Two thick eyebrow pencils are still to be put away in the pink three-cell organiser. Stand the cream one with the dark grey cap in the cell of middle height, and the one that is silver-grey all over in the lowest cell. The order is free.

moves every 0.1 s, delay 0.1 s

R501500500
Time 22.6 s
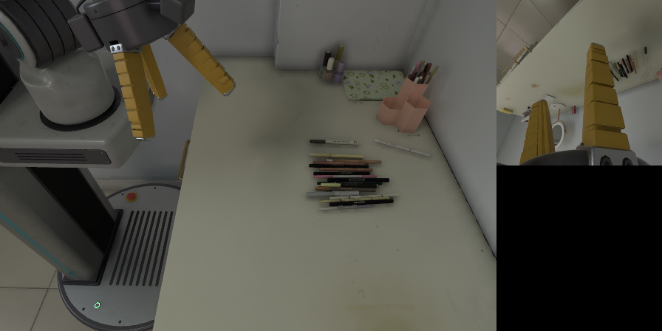C550 R478566329528594480541507591101e414474373

hold
R502500500500500499494
R506501500498497498500
R510502502496493497486
R518505503492485496500
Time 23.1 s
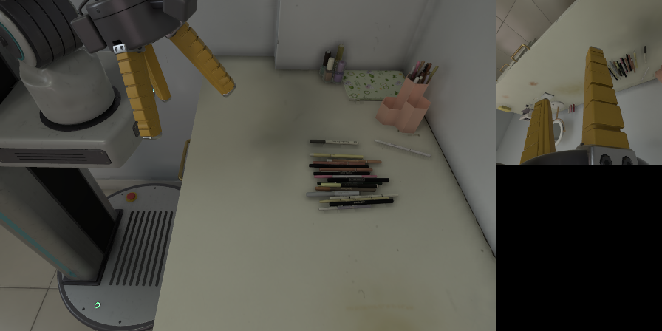C550 R480567329532592479536509593091e414474373

R527509503487476495485
R538513502481466496500
R548516502476459497483
R554518503472456498500
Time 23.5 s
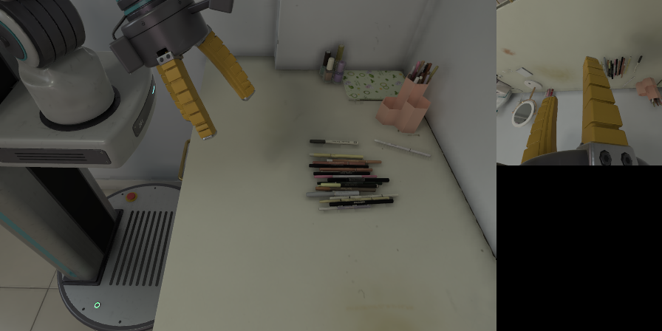C550 R494572330548584474493533594072e423475368

R558519505469455498484
R556520509467455498500
R550520514465457499484
R541519519465458501500
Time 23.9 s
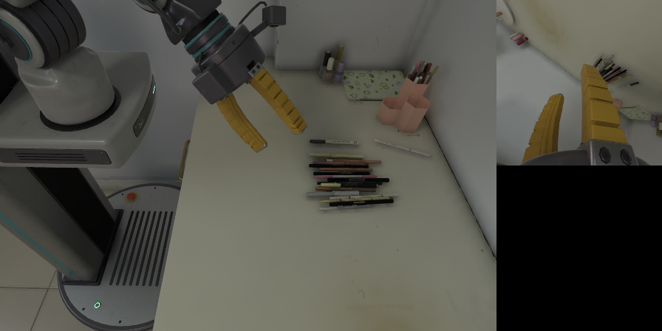C550 R517580333566571475444568547053e445480361

R533519524464459503483
R525520529465460505500
R517521532465461507482
R511520533465461507500
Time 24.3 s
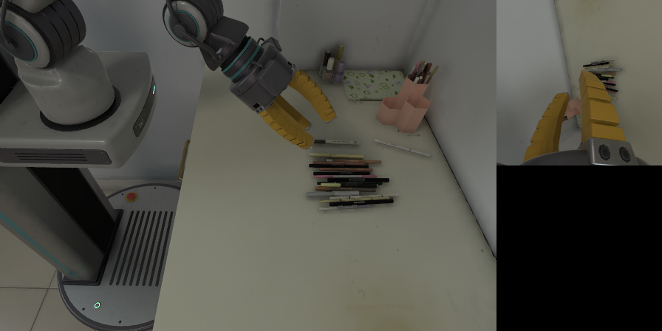C550 R528589344574565482433568471033e460487361

R507520534465461507500
R504520534464461506500
R501520535464461505500
R499520535465461505500
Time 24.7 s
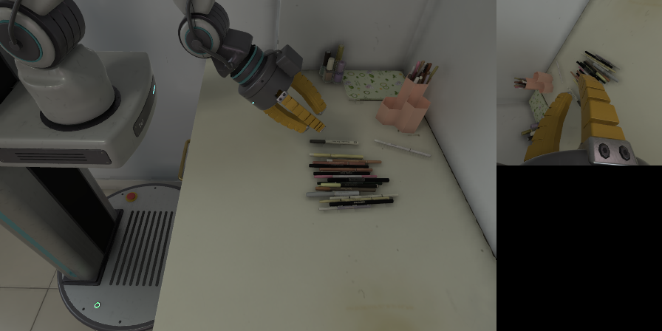C550 R530597358576564491464530412027e469493365

R499520534465461505500
R501521533465460507500
R504521532466460509500
R506520529468461512500
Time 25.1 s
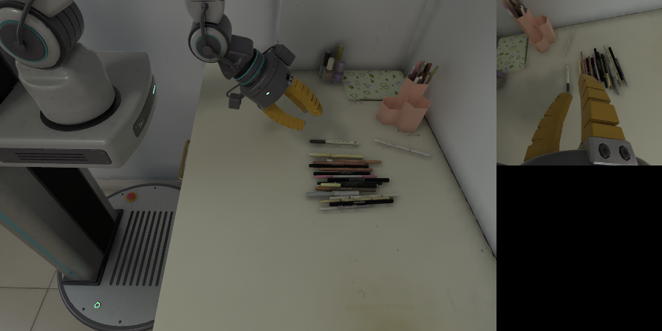C550 R530606372572570500520479404027e476498372

R507519524471462514500
R505516517476467513500
R503512510482474511500
R501508505489483507500
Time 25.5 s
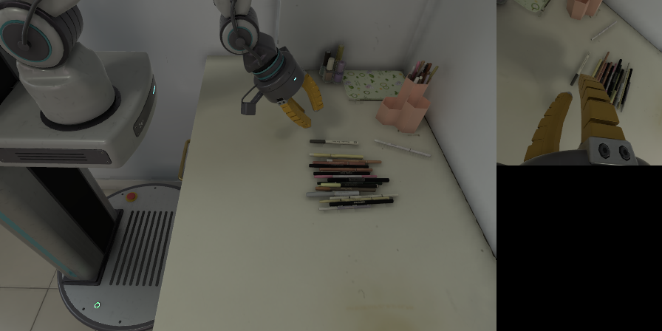C550 R533614379556583504566458438027e477500376

R500504502495491504500
R499502500498497502500
hold
hold
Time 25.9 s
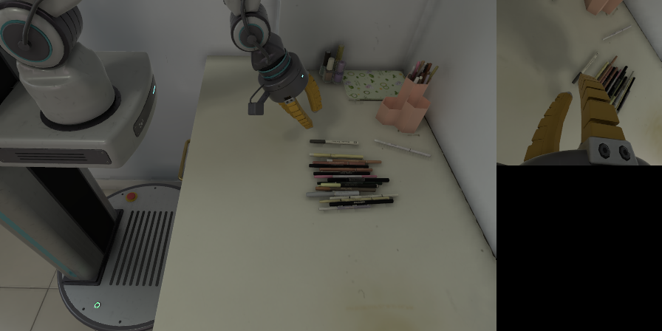C550 R533615380553585504572458445027e478501376

hold
hold
hold
R500499499
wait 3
R501501499500500501500
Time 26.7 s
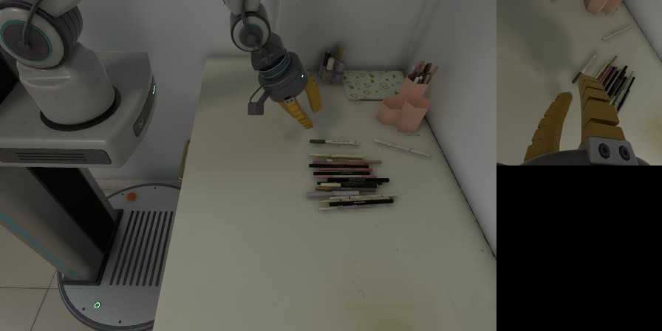C550 R533615380553585504572458445027e477501376

R503503500500500504500
R506507500499500510500
R510512500499500516500
R514517500498500521500
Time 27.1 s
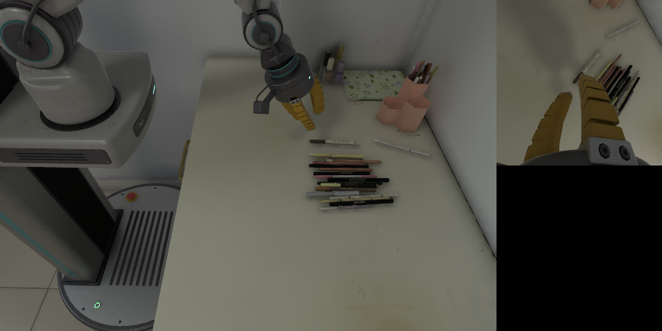C550 R535618380541591503577467446027e480503376

R515520501498500525500
R514521501498500525500
R512521501499500521500
R508518500499500514500
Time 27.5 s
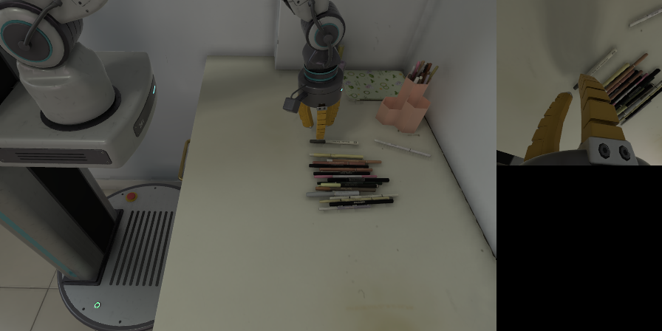C550 R541627381507600500584494446027e490518377

R504514499500500508500
R501508499500500503500
R500504499
hold
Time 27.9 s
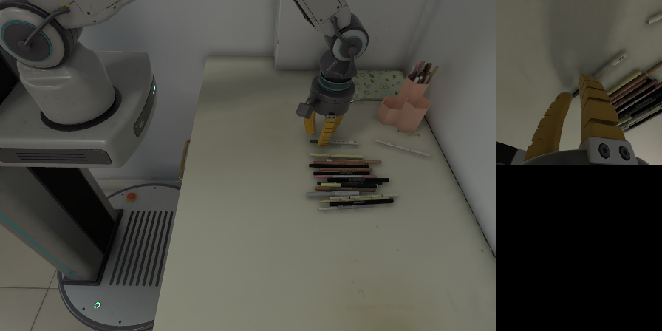C550 R543631380500600500584500446027e494525377

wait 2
R499500500
R499502499
R499505499
R498507498
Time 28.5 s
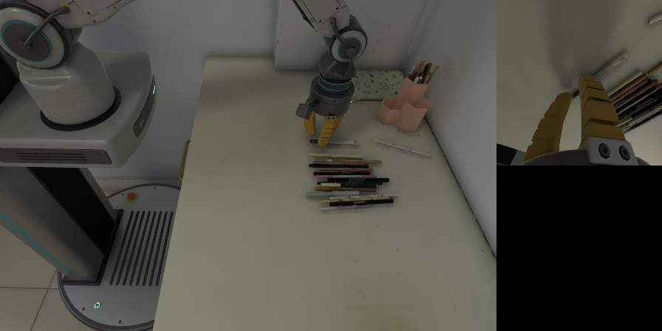C550 R542632380500600500584500446027e494526377

R498508499500499500500
R499508499500499500482
R500506500
R500505500
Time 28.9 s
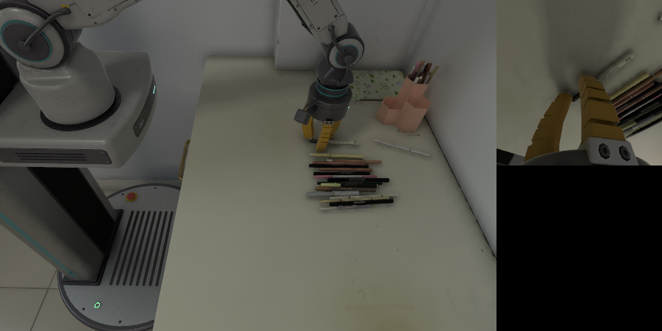C550 R542634380500600500585500447027e495527377

hold
hold
hold
hold
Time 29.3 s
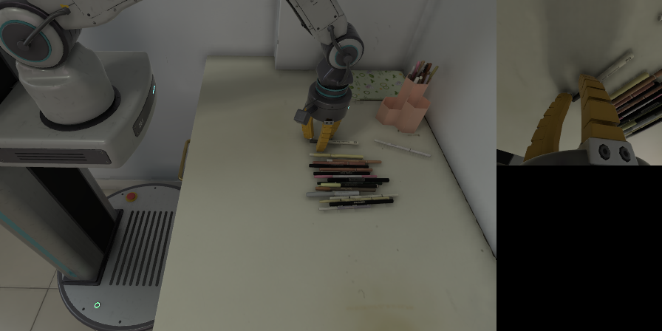C550 R542634380500600500585500447027e495527377

hold
hold
hold
hold
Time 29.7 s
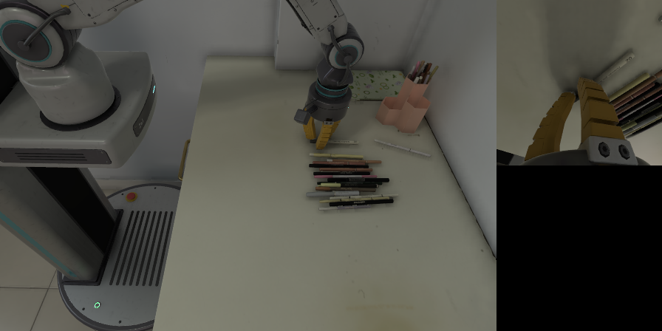C550 R542635380500600500585500447015e495527377

hold
R500504499500500500495
hold
R500503499
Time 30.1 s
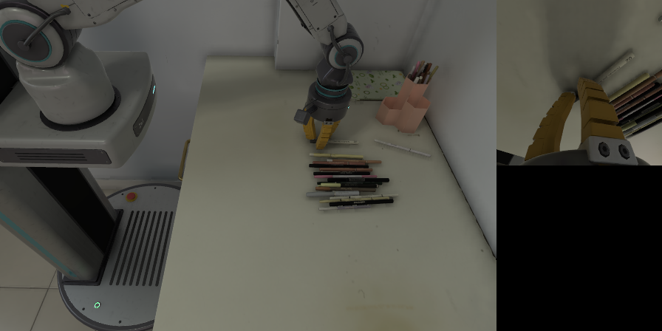C550 R542635380500600500585500447014e495527377

hold
R500502499
R500501499
R500500499
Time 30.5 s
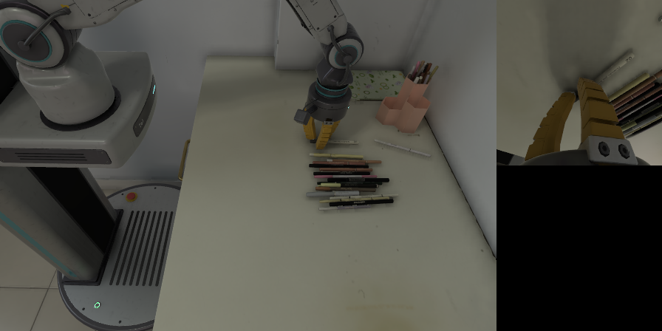C550 R542634380500600500585500447014e495527377

R500499499
R500498499
R500497499
R500495499
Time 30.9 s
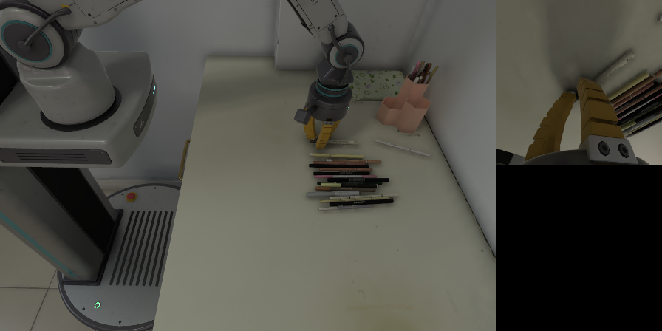C550 R542634380500600500585500447013e494526377

R500489500500501500500
R501481500500502499500
R503472500500507497500
R506466500501513494500
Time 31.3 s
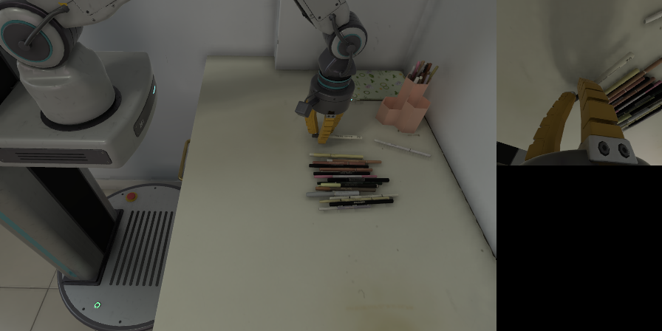C550 R543626380502600500582498443013e492521377

R512461501502521490500
R518458503504529486500
R524457504508536483500
R529458504511539482500
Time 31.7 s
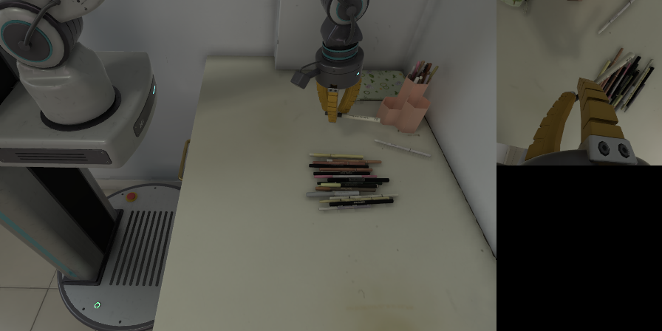C550 R550609382522598502551490415013e484509377

R531461504514540481500
R531465504518539481500
R531472505521538481500
R531480505524536481500
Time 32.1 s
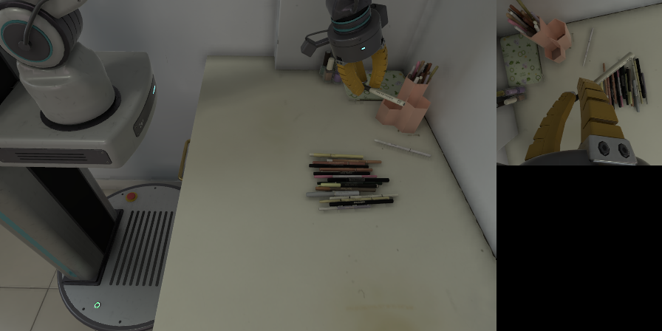C550 R563594384549587504495507400013e479503377

R530489505526535481500
R530495504529533482500
R530498504532530482500
R531498504534528482500
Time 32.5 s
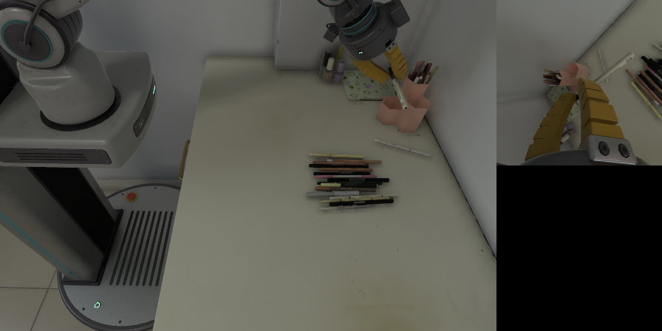C550 R577591386573568506458552426013e482506377

R530499505536526482500
R530499505538523483500
R530498504539520483500
R530498504541517483500
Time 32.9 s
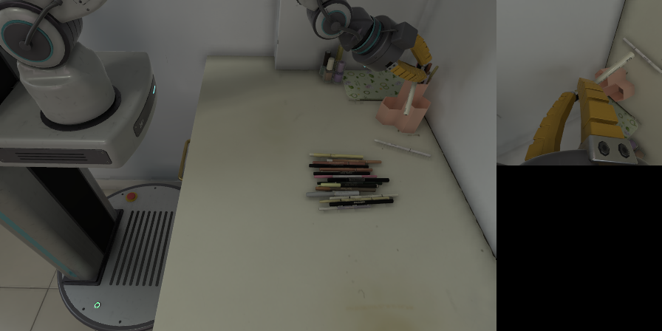C550 R590590388590543508459589481013e489516378

R528498504540514484500
R526499504538510485500
R521499503532507487500
R515499501524504491500
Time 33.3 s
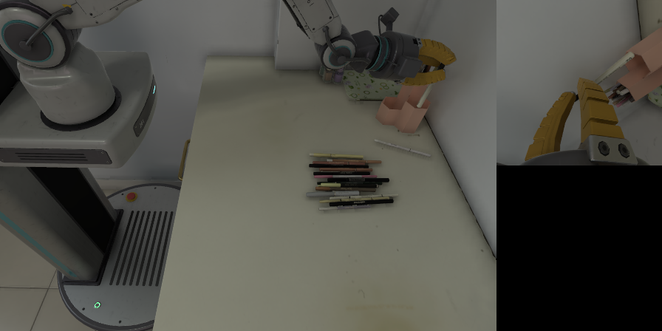C550 R601590390598518509480591537013e496531379

R508498500514502495500
R503499500507501497500
R501499500
hold
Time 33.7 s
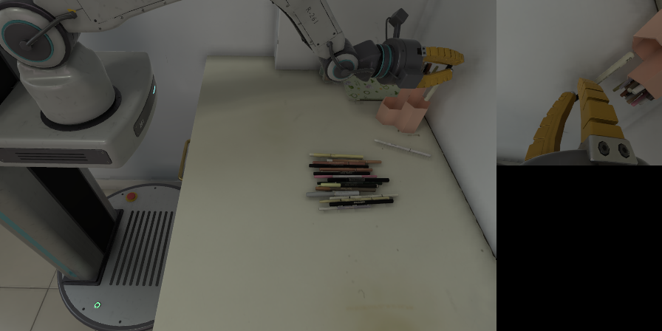C550 R604590390599511510486585550013e497535380

hold
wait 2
R499501499
R499504498
R499512498
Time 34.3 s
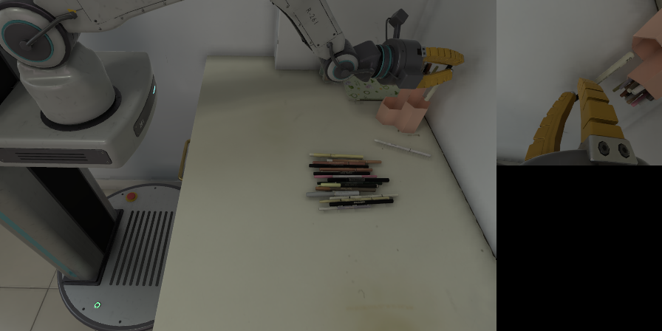C550 R604590390599511510486585550013e497536380

R498519498499500500500
R497525498
R497529497
R498528497
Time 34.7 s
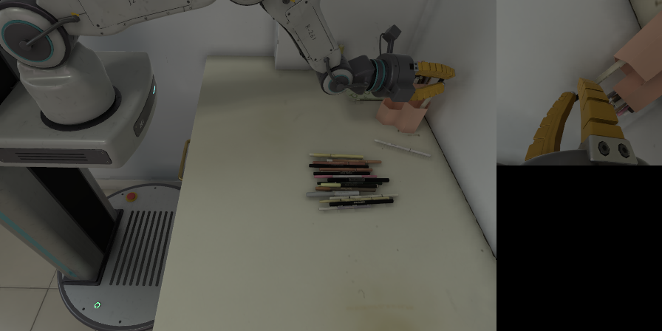C550 R603601389599511509486586549013e499543380

R498523498500500500510
R498514499500500500505
R498506499
hold
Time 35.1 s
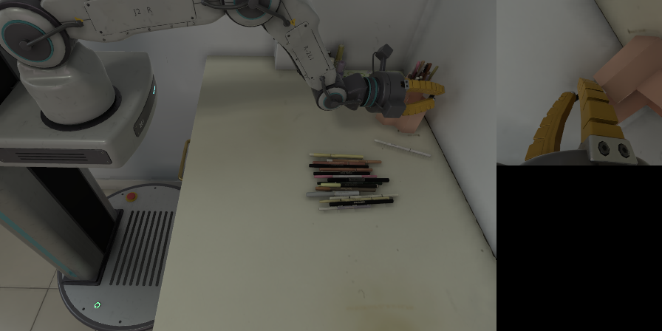C550 R602608389599511509486586549015e500549379

hold
R500500500
hold
hold
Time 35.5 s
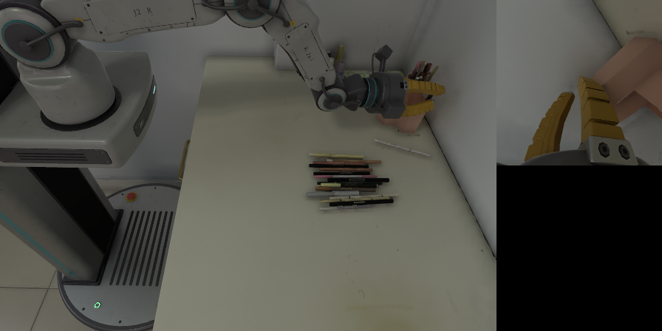C550 R602608389599511509486586549019e500549380

R499499499
hold
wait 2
R498499499
R496498499
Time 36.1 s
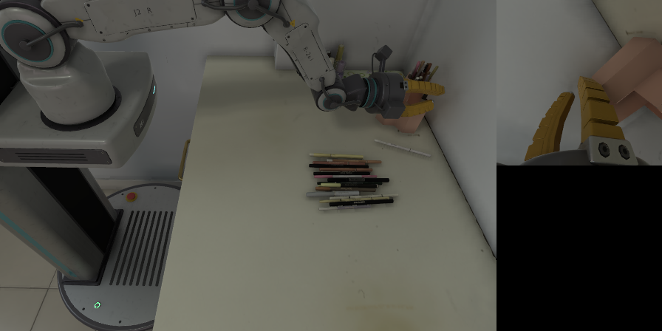C550 R602608389599511509486586549019e500549379

R491496498
R485495498
R479494496497500500500
R477494494493500500500
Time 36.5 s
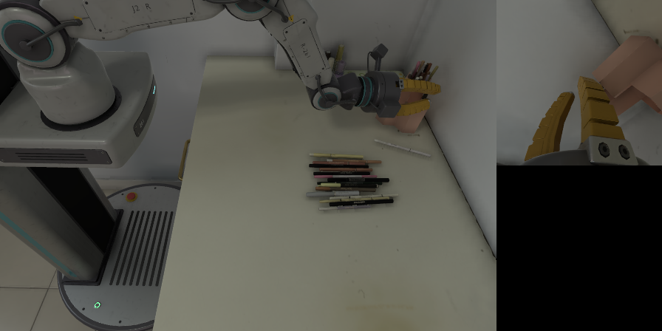C550 R597606389599511509486586549019e499543379

R476496490484499501500
R477500486474498502500
R478503482464497503500
R479506479457495504500
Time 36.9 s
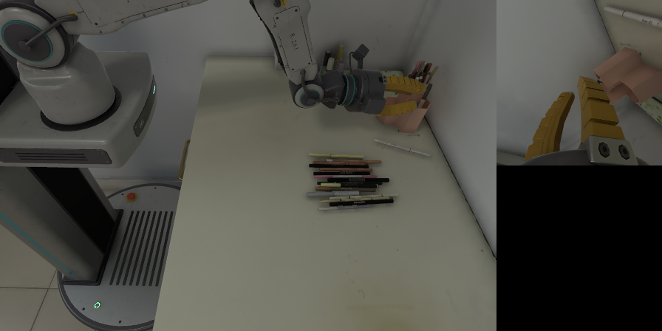C550 R587606384598516507483596521019e498535377

R479507478454494505500
R478508477453493506500
R478508476453491506500
R478508477454490507506
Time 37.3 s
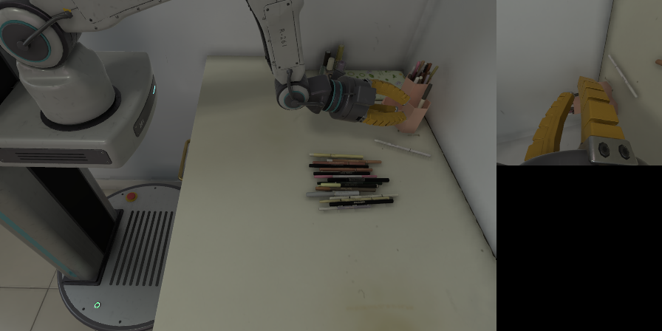C550 R578609375596527502477586454019e496530373

R479508477454489508500
R479507477455488509500
R478508476455487509500
R478508476456485510500
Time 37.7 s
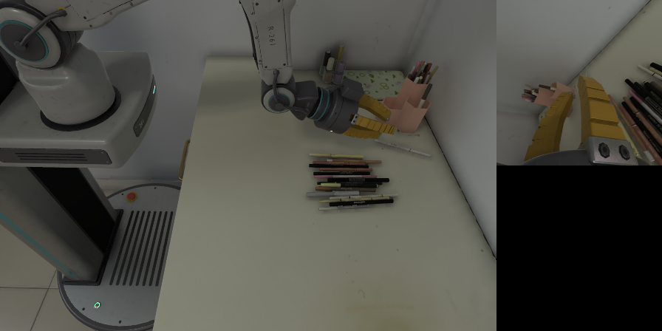C550 R569612366593538496482535408027e494525368

R478508476457484511500
R479507477457483511500
R478508476458482512500
R478508476459481513500
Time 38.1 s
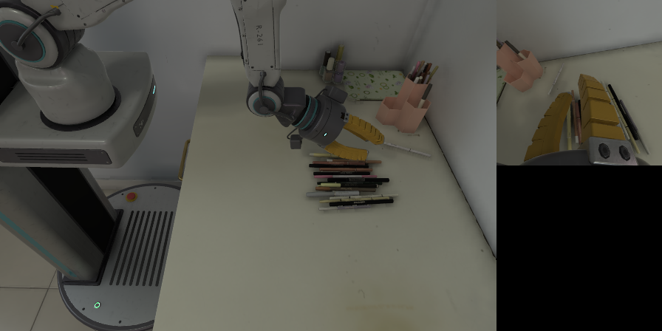C550 R559616356587548490505471404027e492521363

R478507476460480513500
R478507477461479514500
R479508478464479514500
R481507478467479514500
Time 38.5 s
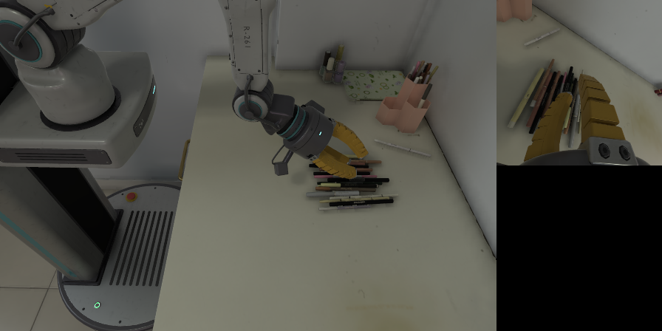C550 R550619347580558485540429442027e489518357

R484506482473482512500
R487504486480486509500
R492502491488492505500
R496501495495496503500
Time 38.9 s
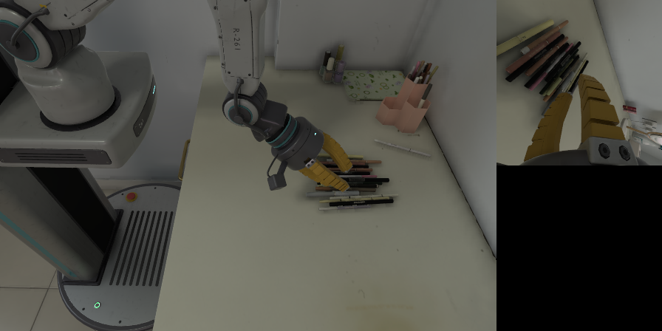C550 R544621340575564481561423481027e488517354

R499501498498499501500
R500500498
hold
hold
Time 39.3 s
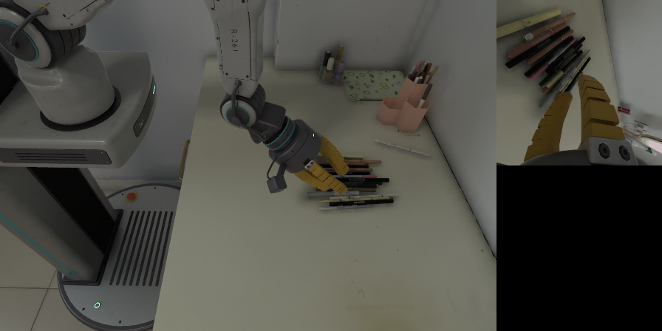C550 R543622339574564481562423485027e488517354

R500502500
R500505501
R499510501
R499513501
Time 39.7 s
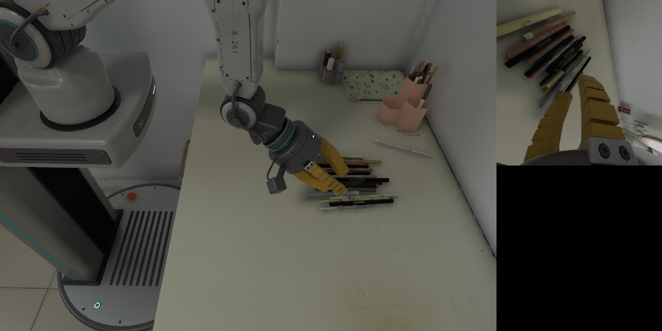C550 R543623340574564481562423484027e489519353

R500511500500500500500
R500508500
R498504500
R496503500500500501500
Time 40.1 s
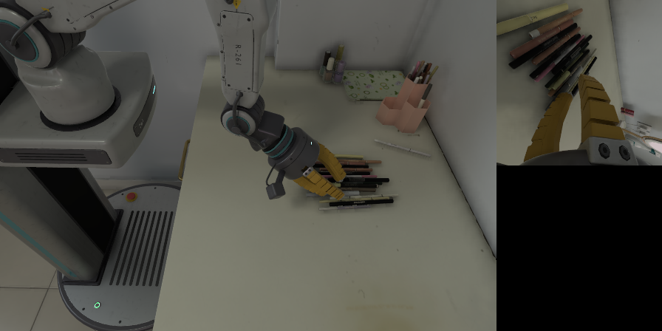C550 R543627340575564481562423484026e490522353

R491503499501500503500
R485502499501501504500
R479503499501502505500
R476503498502502505500
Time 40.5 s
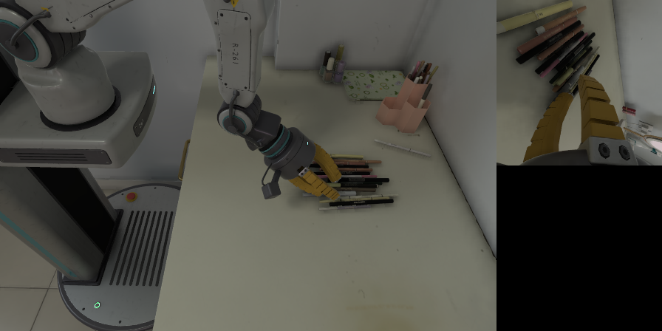C550 R539627340572566481564425483025e489520352

R472503498502502506500
R471503498502502506500
R471503498501502506500
R473504498502502506500
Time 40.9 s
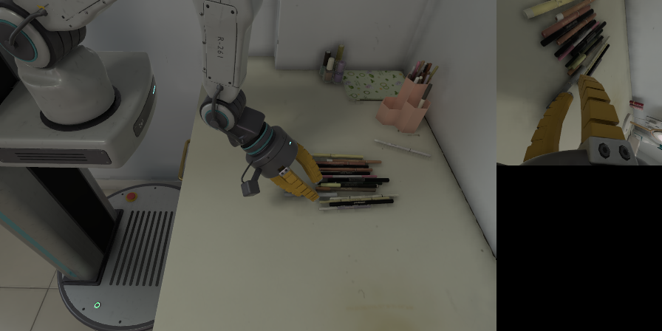C550 R528627339567572481569430480025e487517351

R476503498502502506500
R479503498501502505500
R484503498501501504500
R490502498
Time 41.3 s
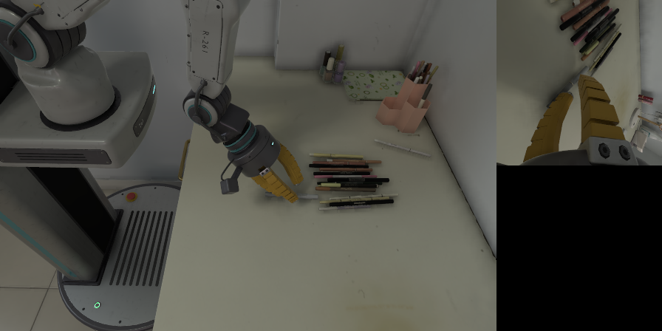C550 R519628339561576480573435477025e485515350

R495500499
R497497499
R498494500501501503500
R498492500503501506500
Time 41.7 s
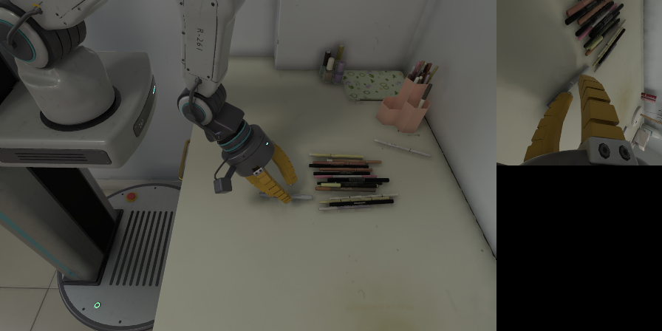C550 R517627339560578480574437476027e484512350

R495495501506503512500
R492500502509504519500
R490505503511506524500
R489507504512507527500
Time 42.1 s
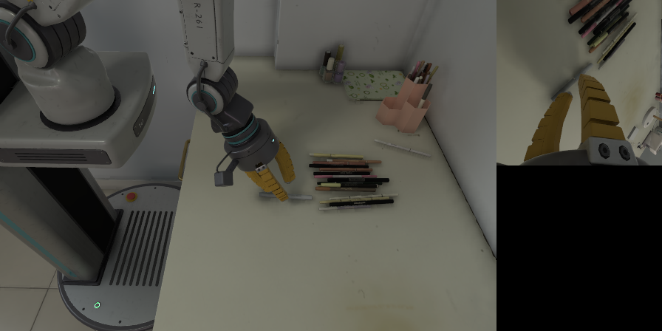C550 R515626339541590486584457467027e478505351

R489508504511506527500
R490509504509505524500
R492508503506504517500
R495505502503503510500
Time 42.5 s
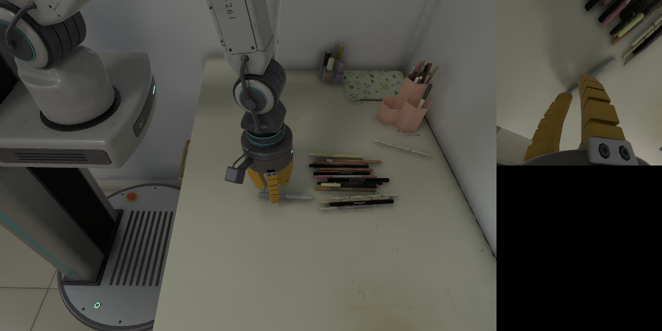C550 R511629341506600498589494455027e481509351

hold
R499501500
R500500499500500500500
hold
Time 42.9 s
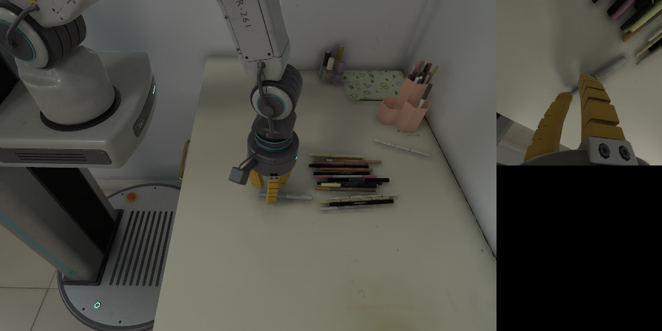C550 R510630341500600500589500453027e482510350

R500500500
R499501500500501500500
R499502500500503500500
R500505500500506500500
R500508501500508500500
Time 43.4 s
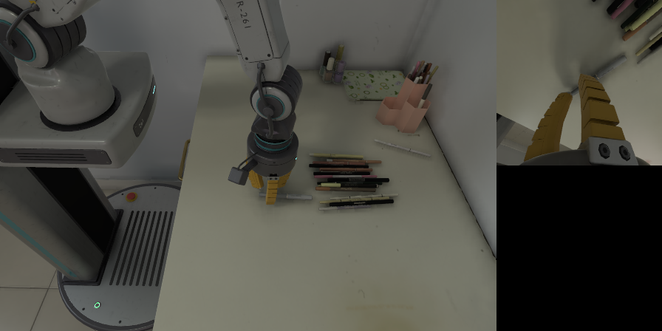C550 R510631341500600500587500451027e482510350

R500510501500506500500
R500510500500502500483
R500507499
R500504500500500500500
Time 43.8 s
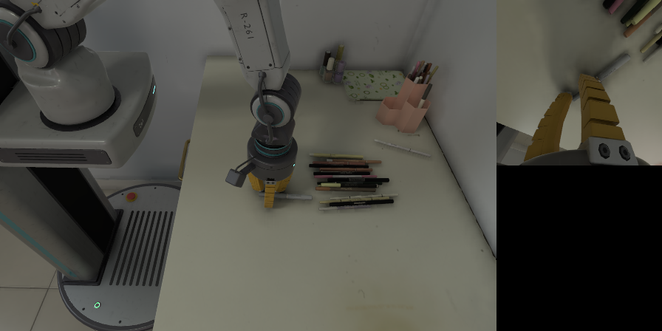C550 R510634342500600500584500445027e484513350

hold
hold
R500505499
hold
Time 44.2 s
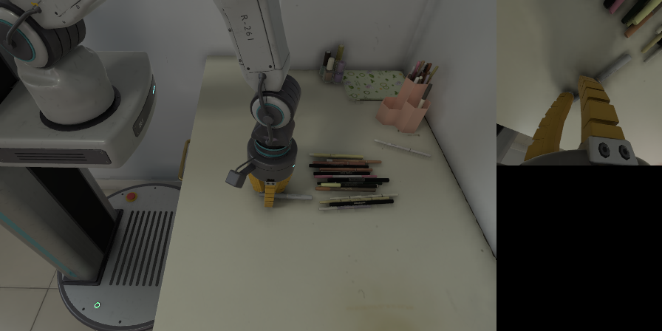C550 R510635342500600500583500445016e484513350

hold
hold
R500504499500500500494
hold
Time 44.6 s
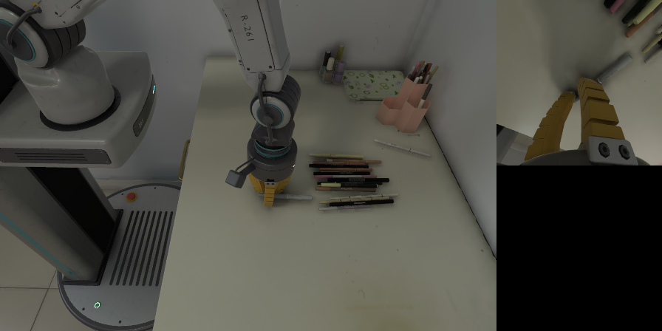C550 R510635342500600500583500445016e484513350

R500503499500500500504
hold
hold
R500502499
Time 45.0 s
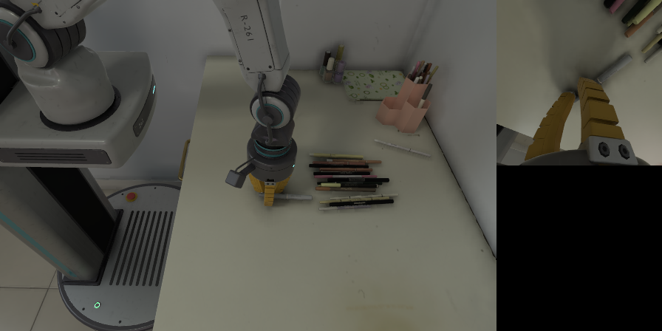C550 R510635342500600500583500445015e484513350

R500501499
R500500499
R500499499
R500498500500500500504
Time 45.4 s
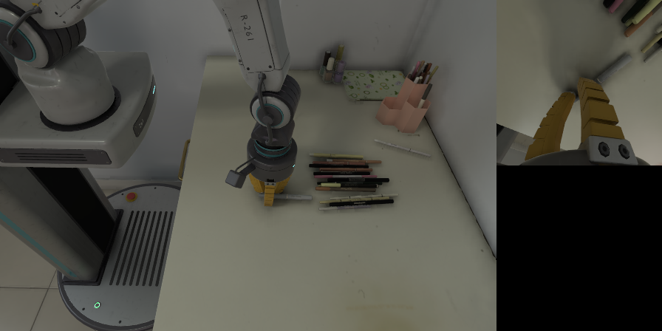C550 R510634341500600500583500445015e484513350

R500497500
R500496500
R500492500
R501486500500501500500
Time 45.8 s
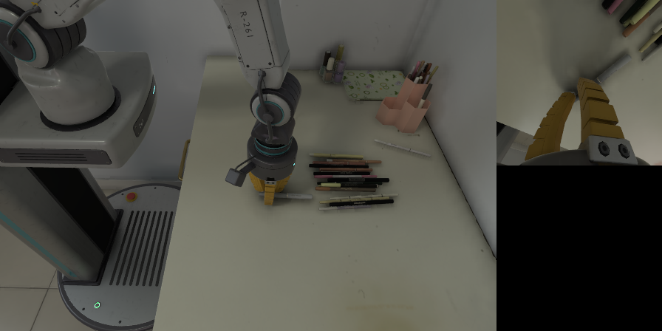C550 R510632341500600500583500445014e483511350

R503478502499505498500
R507472505499510495500
R514469511499517491500
R522467516499523487500
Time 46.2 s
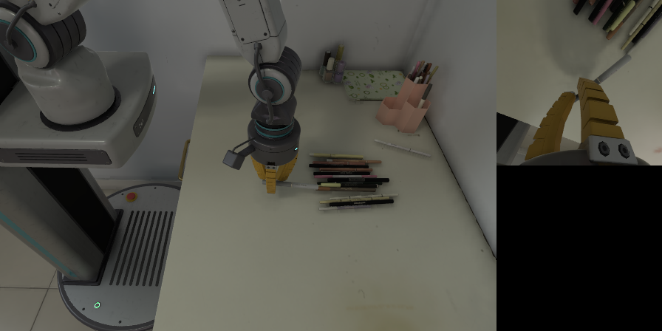C550 R513621344508600498574493433014e477503354

R529466521501528484500
R534466525505531481500
R536468528508533480500
R537471529512532479500
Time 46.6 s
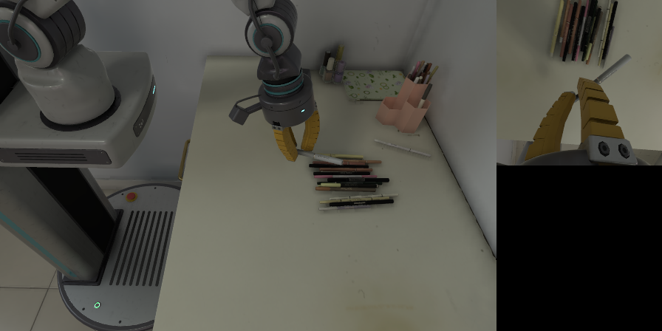C550 R527607354532595495534483408014e470494363

R537477529515531479500
R536483529518531480500
R536490530522530480500
R537495530524528480500
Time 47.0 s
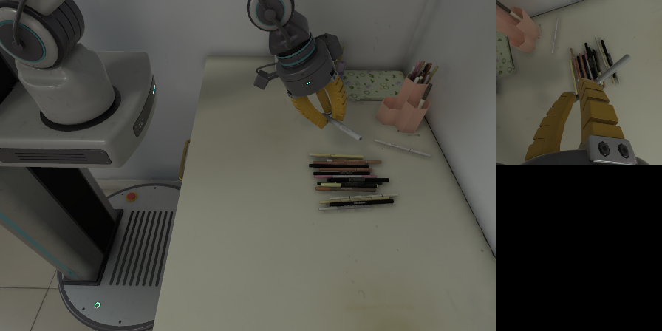C550 R543599365557582497487505401014e471494369

R537498530527527481500
R536499529530525481500
R536500529532523482500
R536500529535521483500
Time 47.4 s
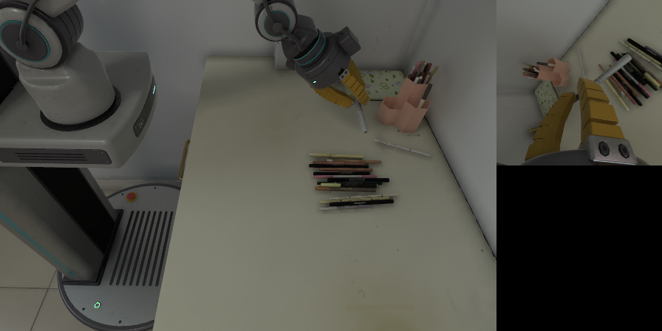C550 R559598378577564503461551424014e479502374

R536499529537520483500
R535499528539517484500
R535499528540515485500
R535499527541512486500
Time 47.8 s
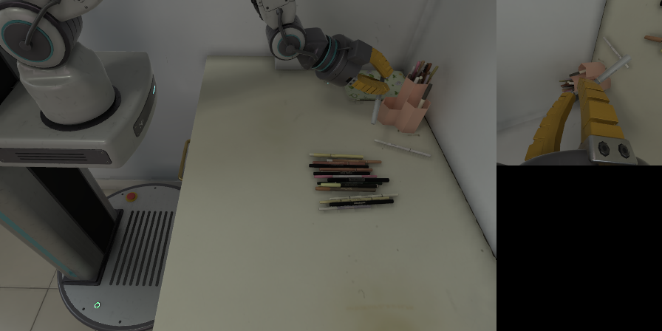C550 R574597390591540510463590476014e488514380

R533500526541509487500
R530500524539507489500
R524500519532504491500
R518499514523502494500
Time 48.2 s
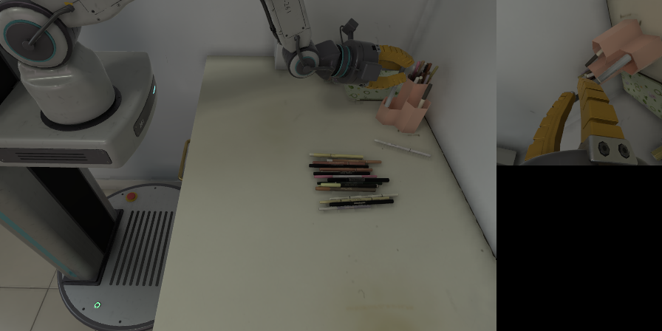C550 R587597400597517516479593531014e495529385

R511500508514501496500
R505499503507500498500
hold
hold
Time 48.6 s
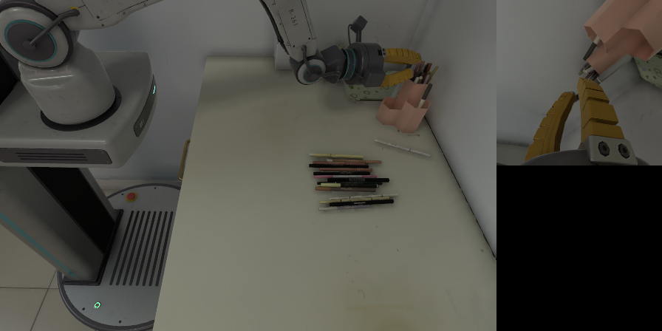C550 R590597403598511517482588543014e496534386

R500500498500500500500
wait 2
R499501499
R499503499
R498509498
R498515498
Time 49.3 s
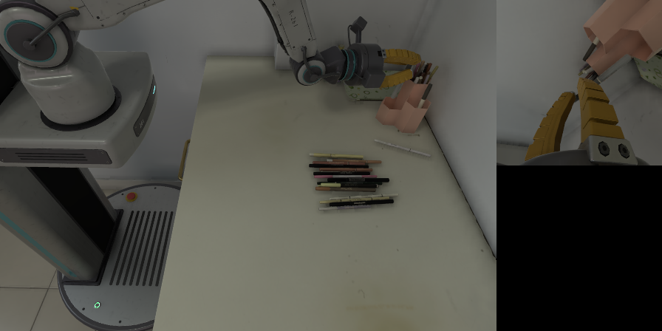C550 R590598403598511517482588543014e497535386

R497522498
R497524498
R497523498
R498518498500500500510
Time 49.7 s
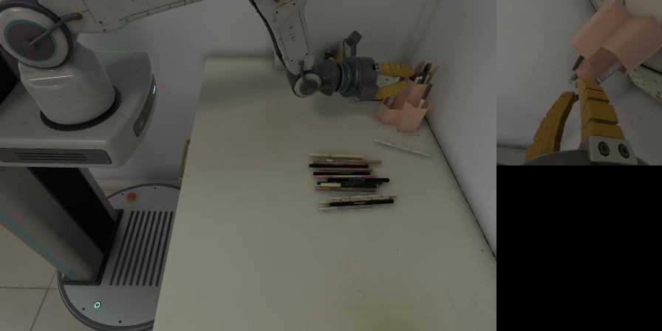C550 R589608402598511517482588543014e498543386

R498512498500500500504
R499505499
R499502499
hold
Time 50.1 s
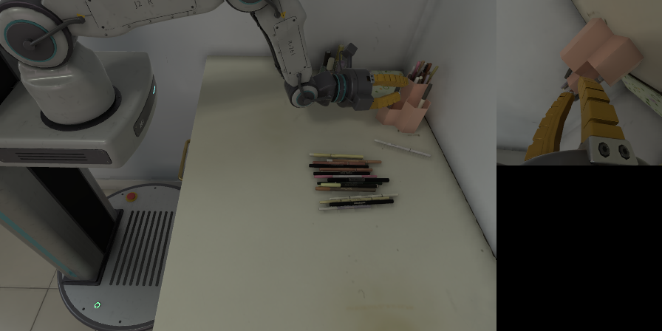C550 R589612402598511517483589543022e499546386

hold
hold
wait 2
R498499499
R495499498
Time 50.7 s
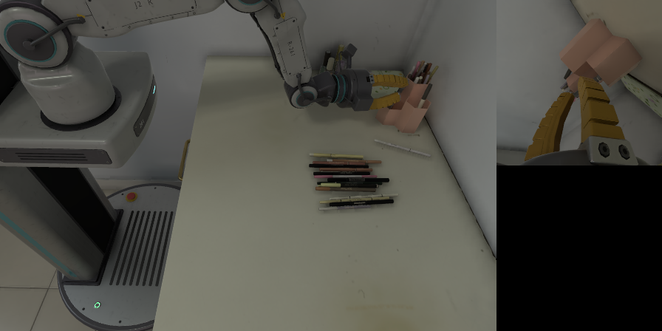C550 R588612402598511517483588543019e499546386

R489498497
R481497496
R473495495500500502500
R469492494500500504507
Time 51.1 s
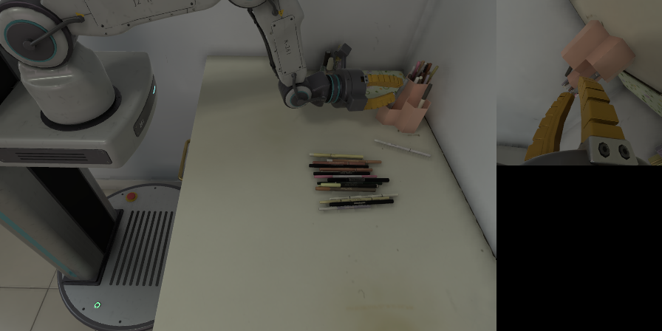C550 R582612401598512517482588543019e498542386

R469487494499500508500
R472482494498500513529
R480478495497500518500
R487477497496500521536
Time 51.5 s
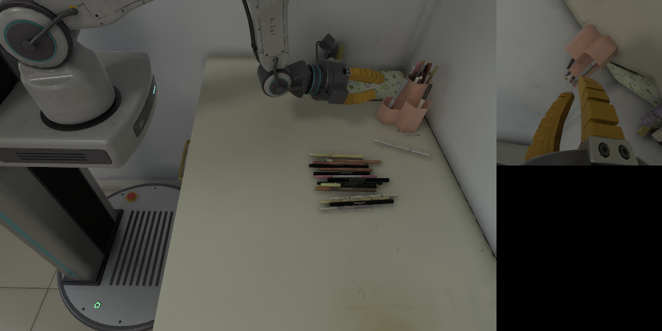C550 R570606399595526517469586541028e492523385

R493480498496500520500
R496484499497500516500
R499490499498500511500
R500494499
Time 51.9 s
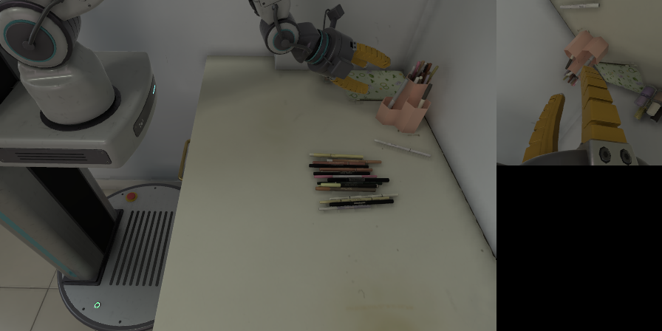C550 R567598398585550515448577537061e483508383

R500498499500500502500
hold
hold
hold
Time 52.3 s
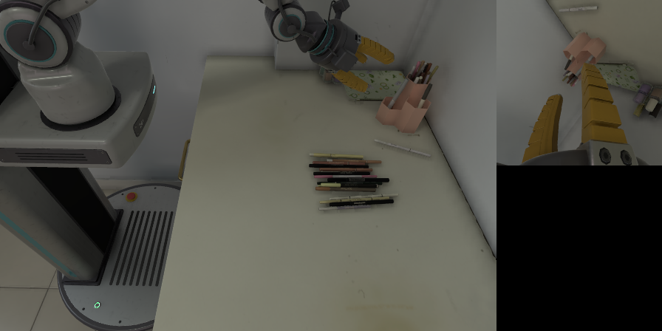C550 R567597398583553514446575537061e483508383

hold
hold
hold
hold
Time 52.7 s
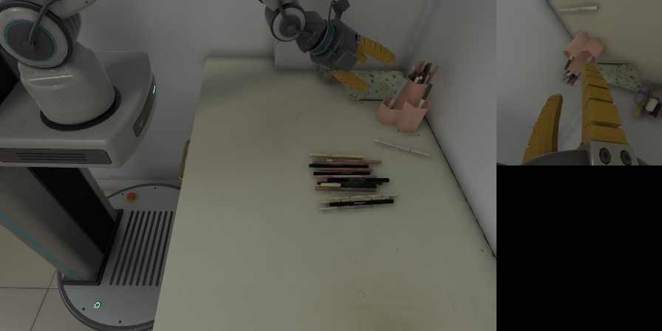C550 R567597398584553514446575537061e483508383

hold
hold
hold
hold
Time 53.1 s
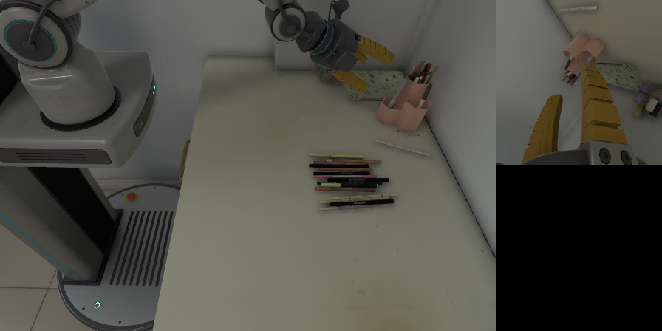C550 R567597398584553514446575537061e483508383

done
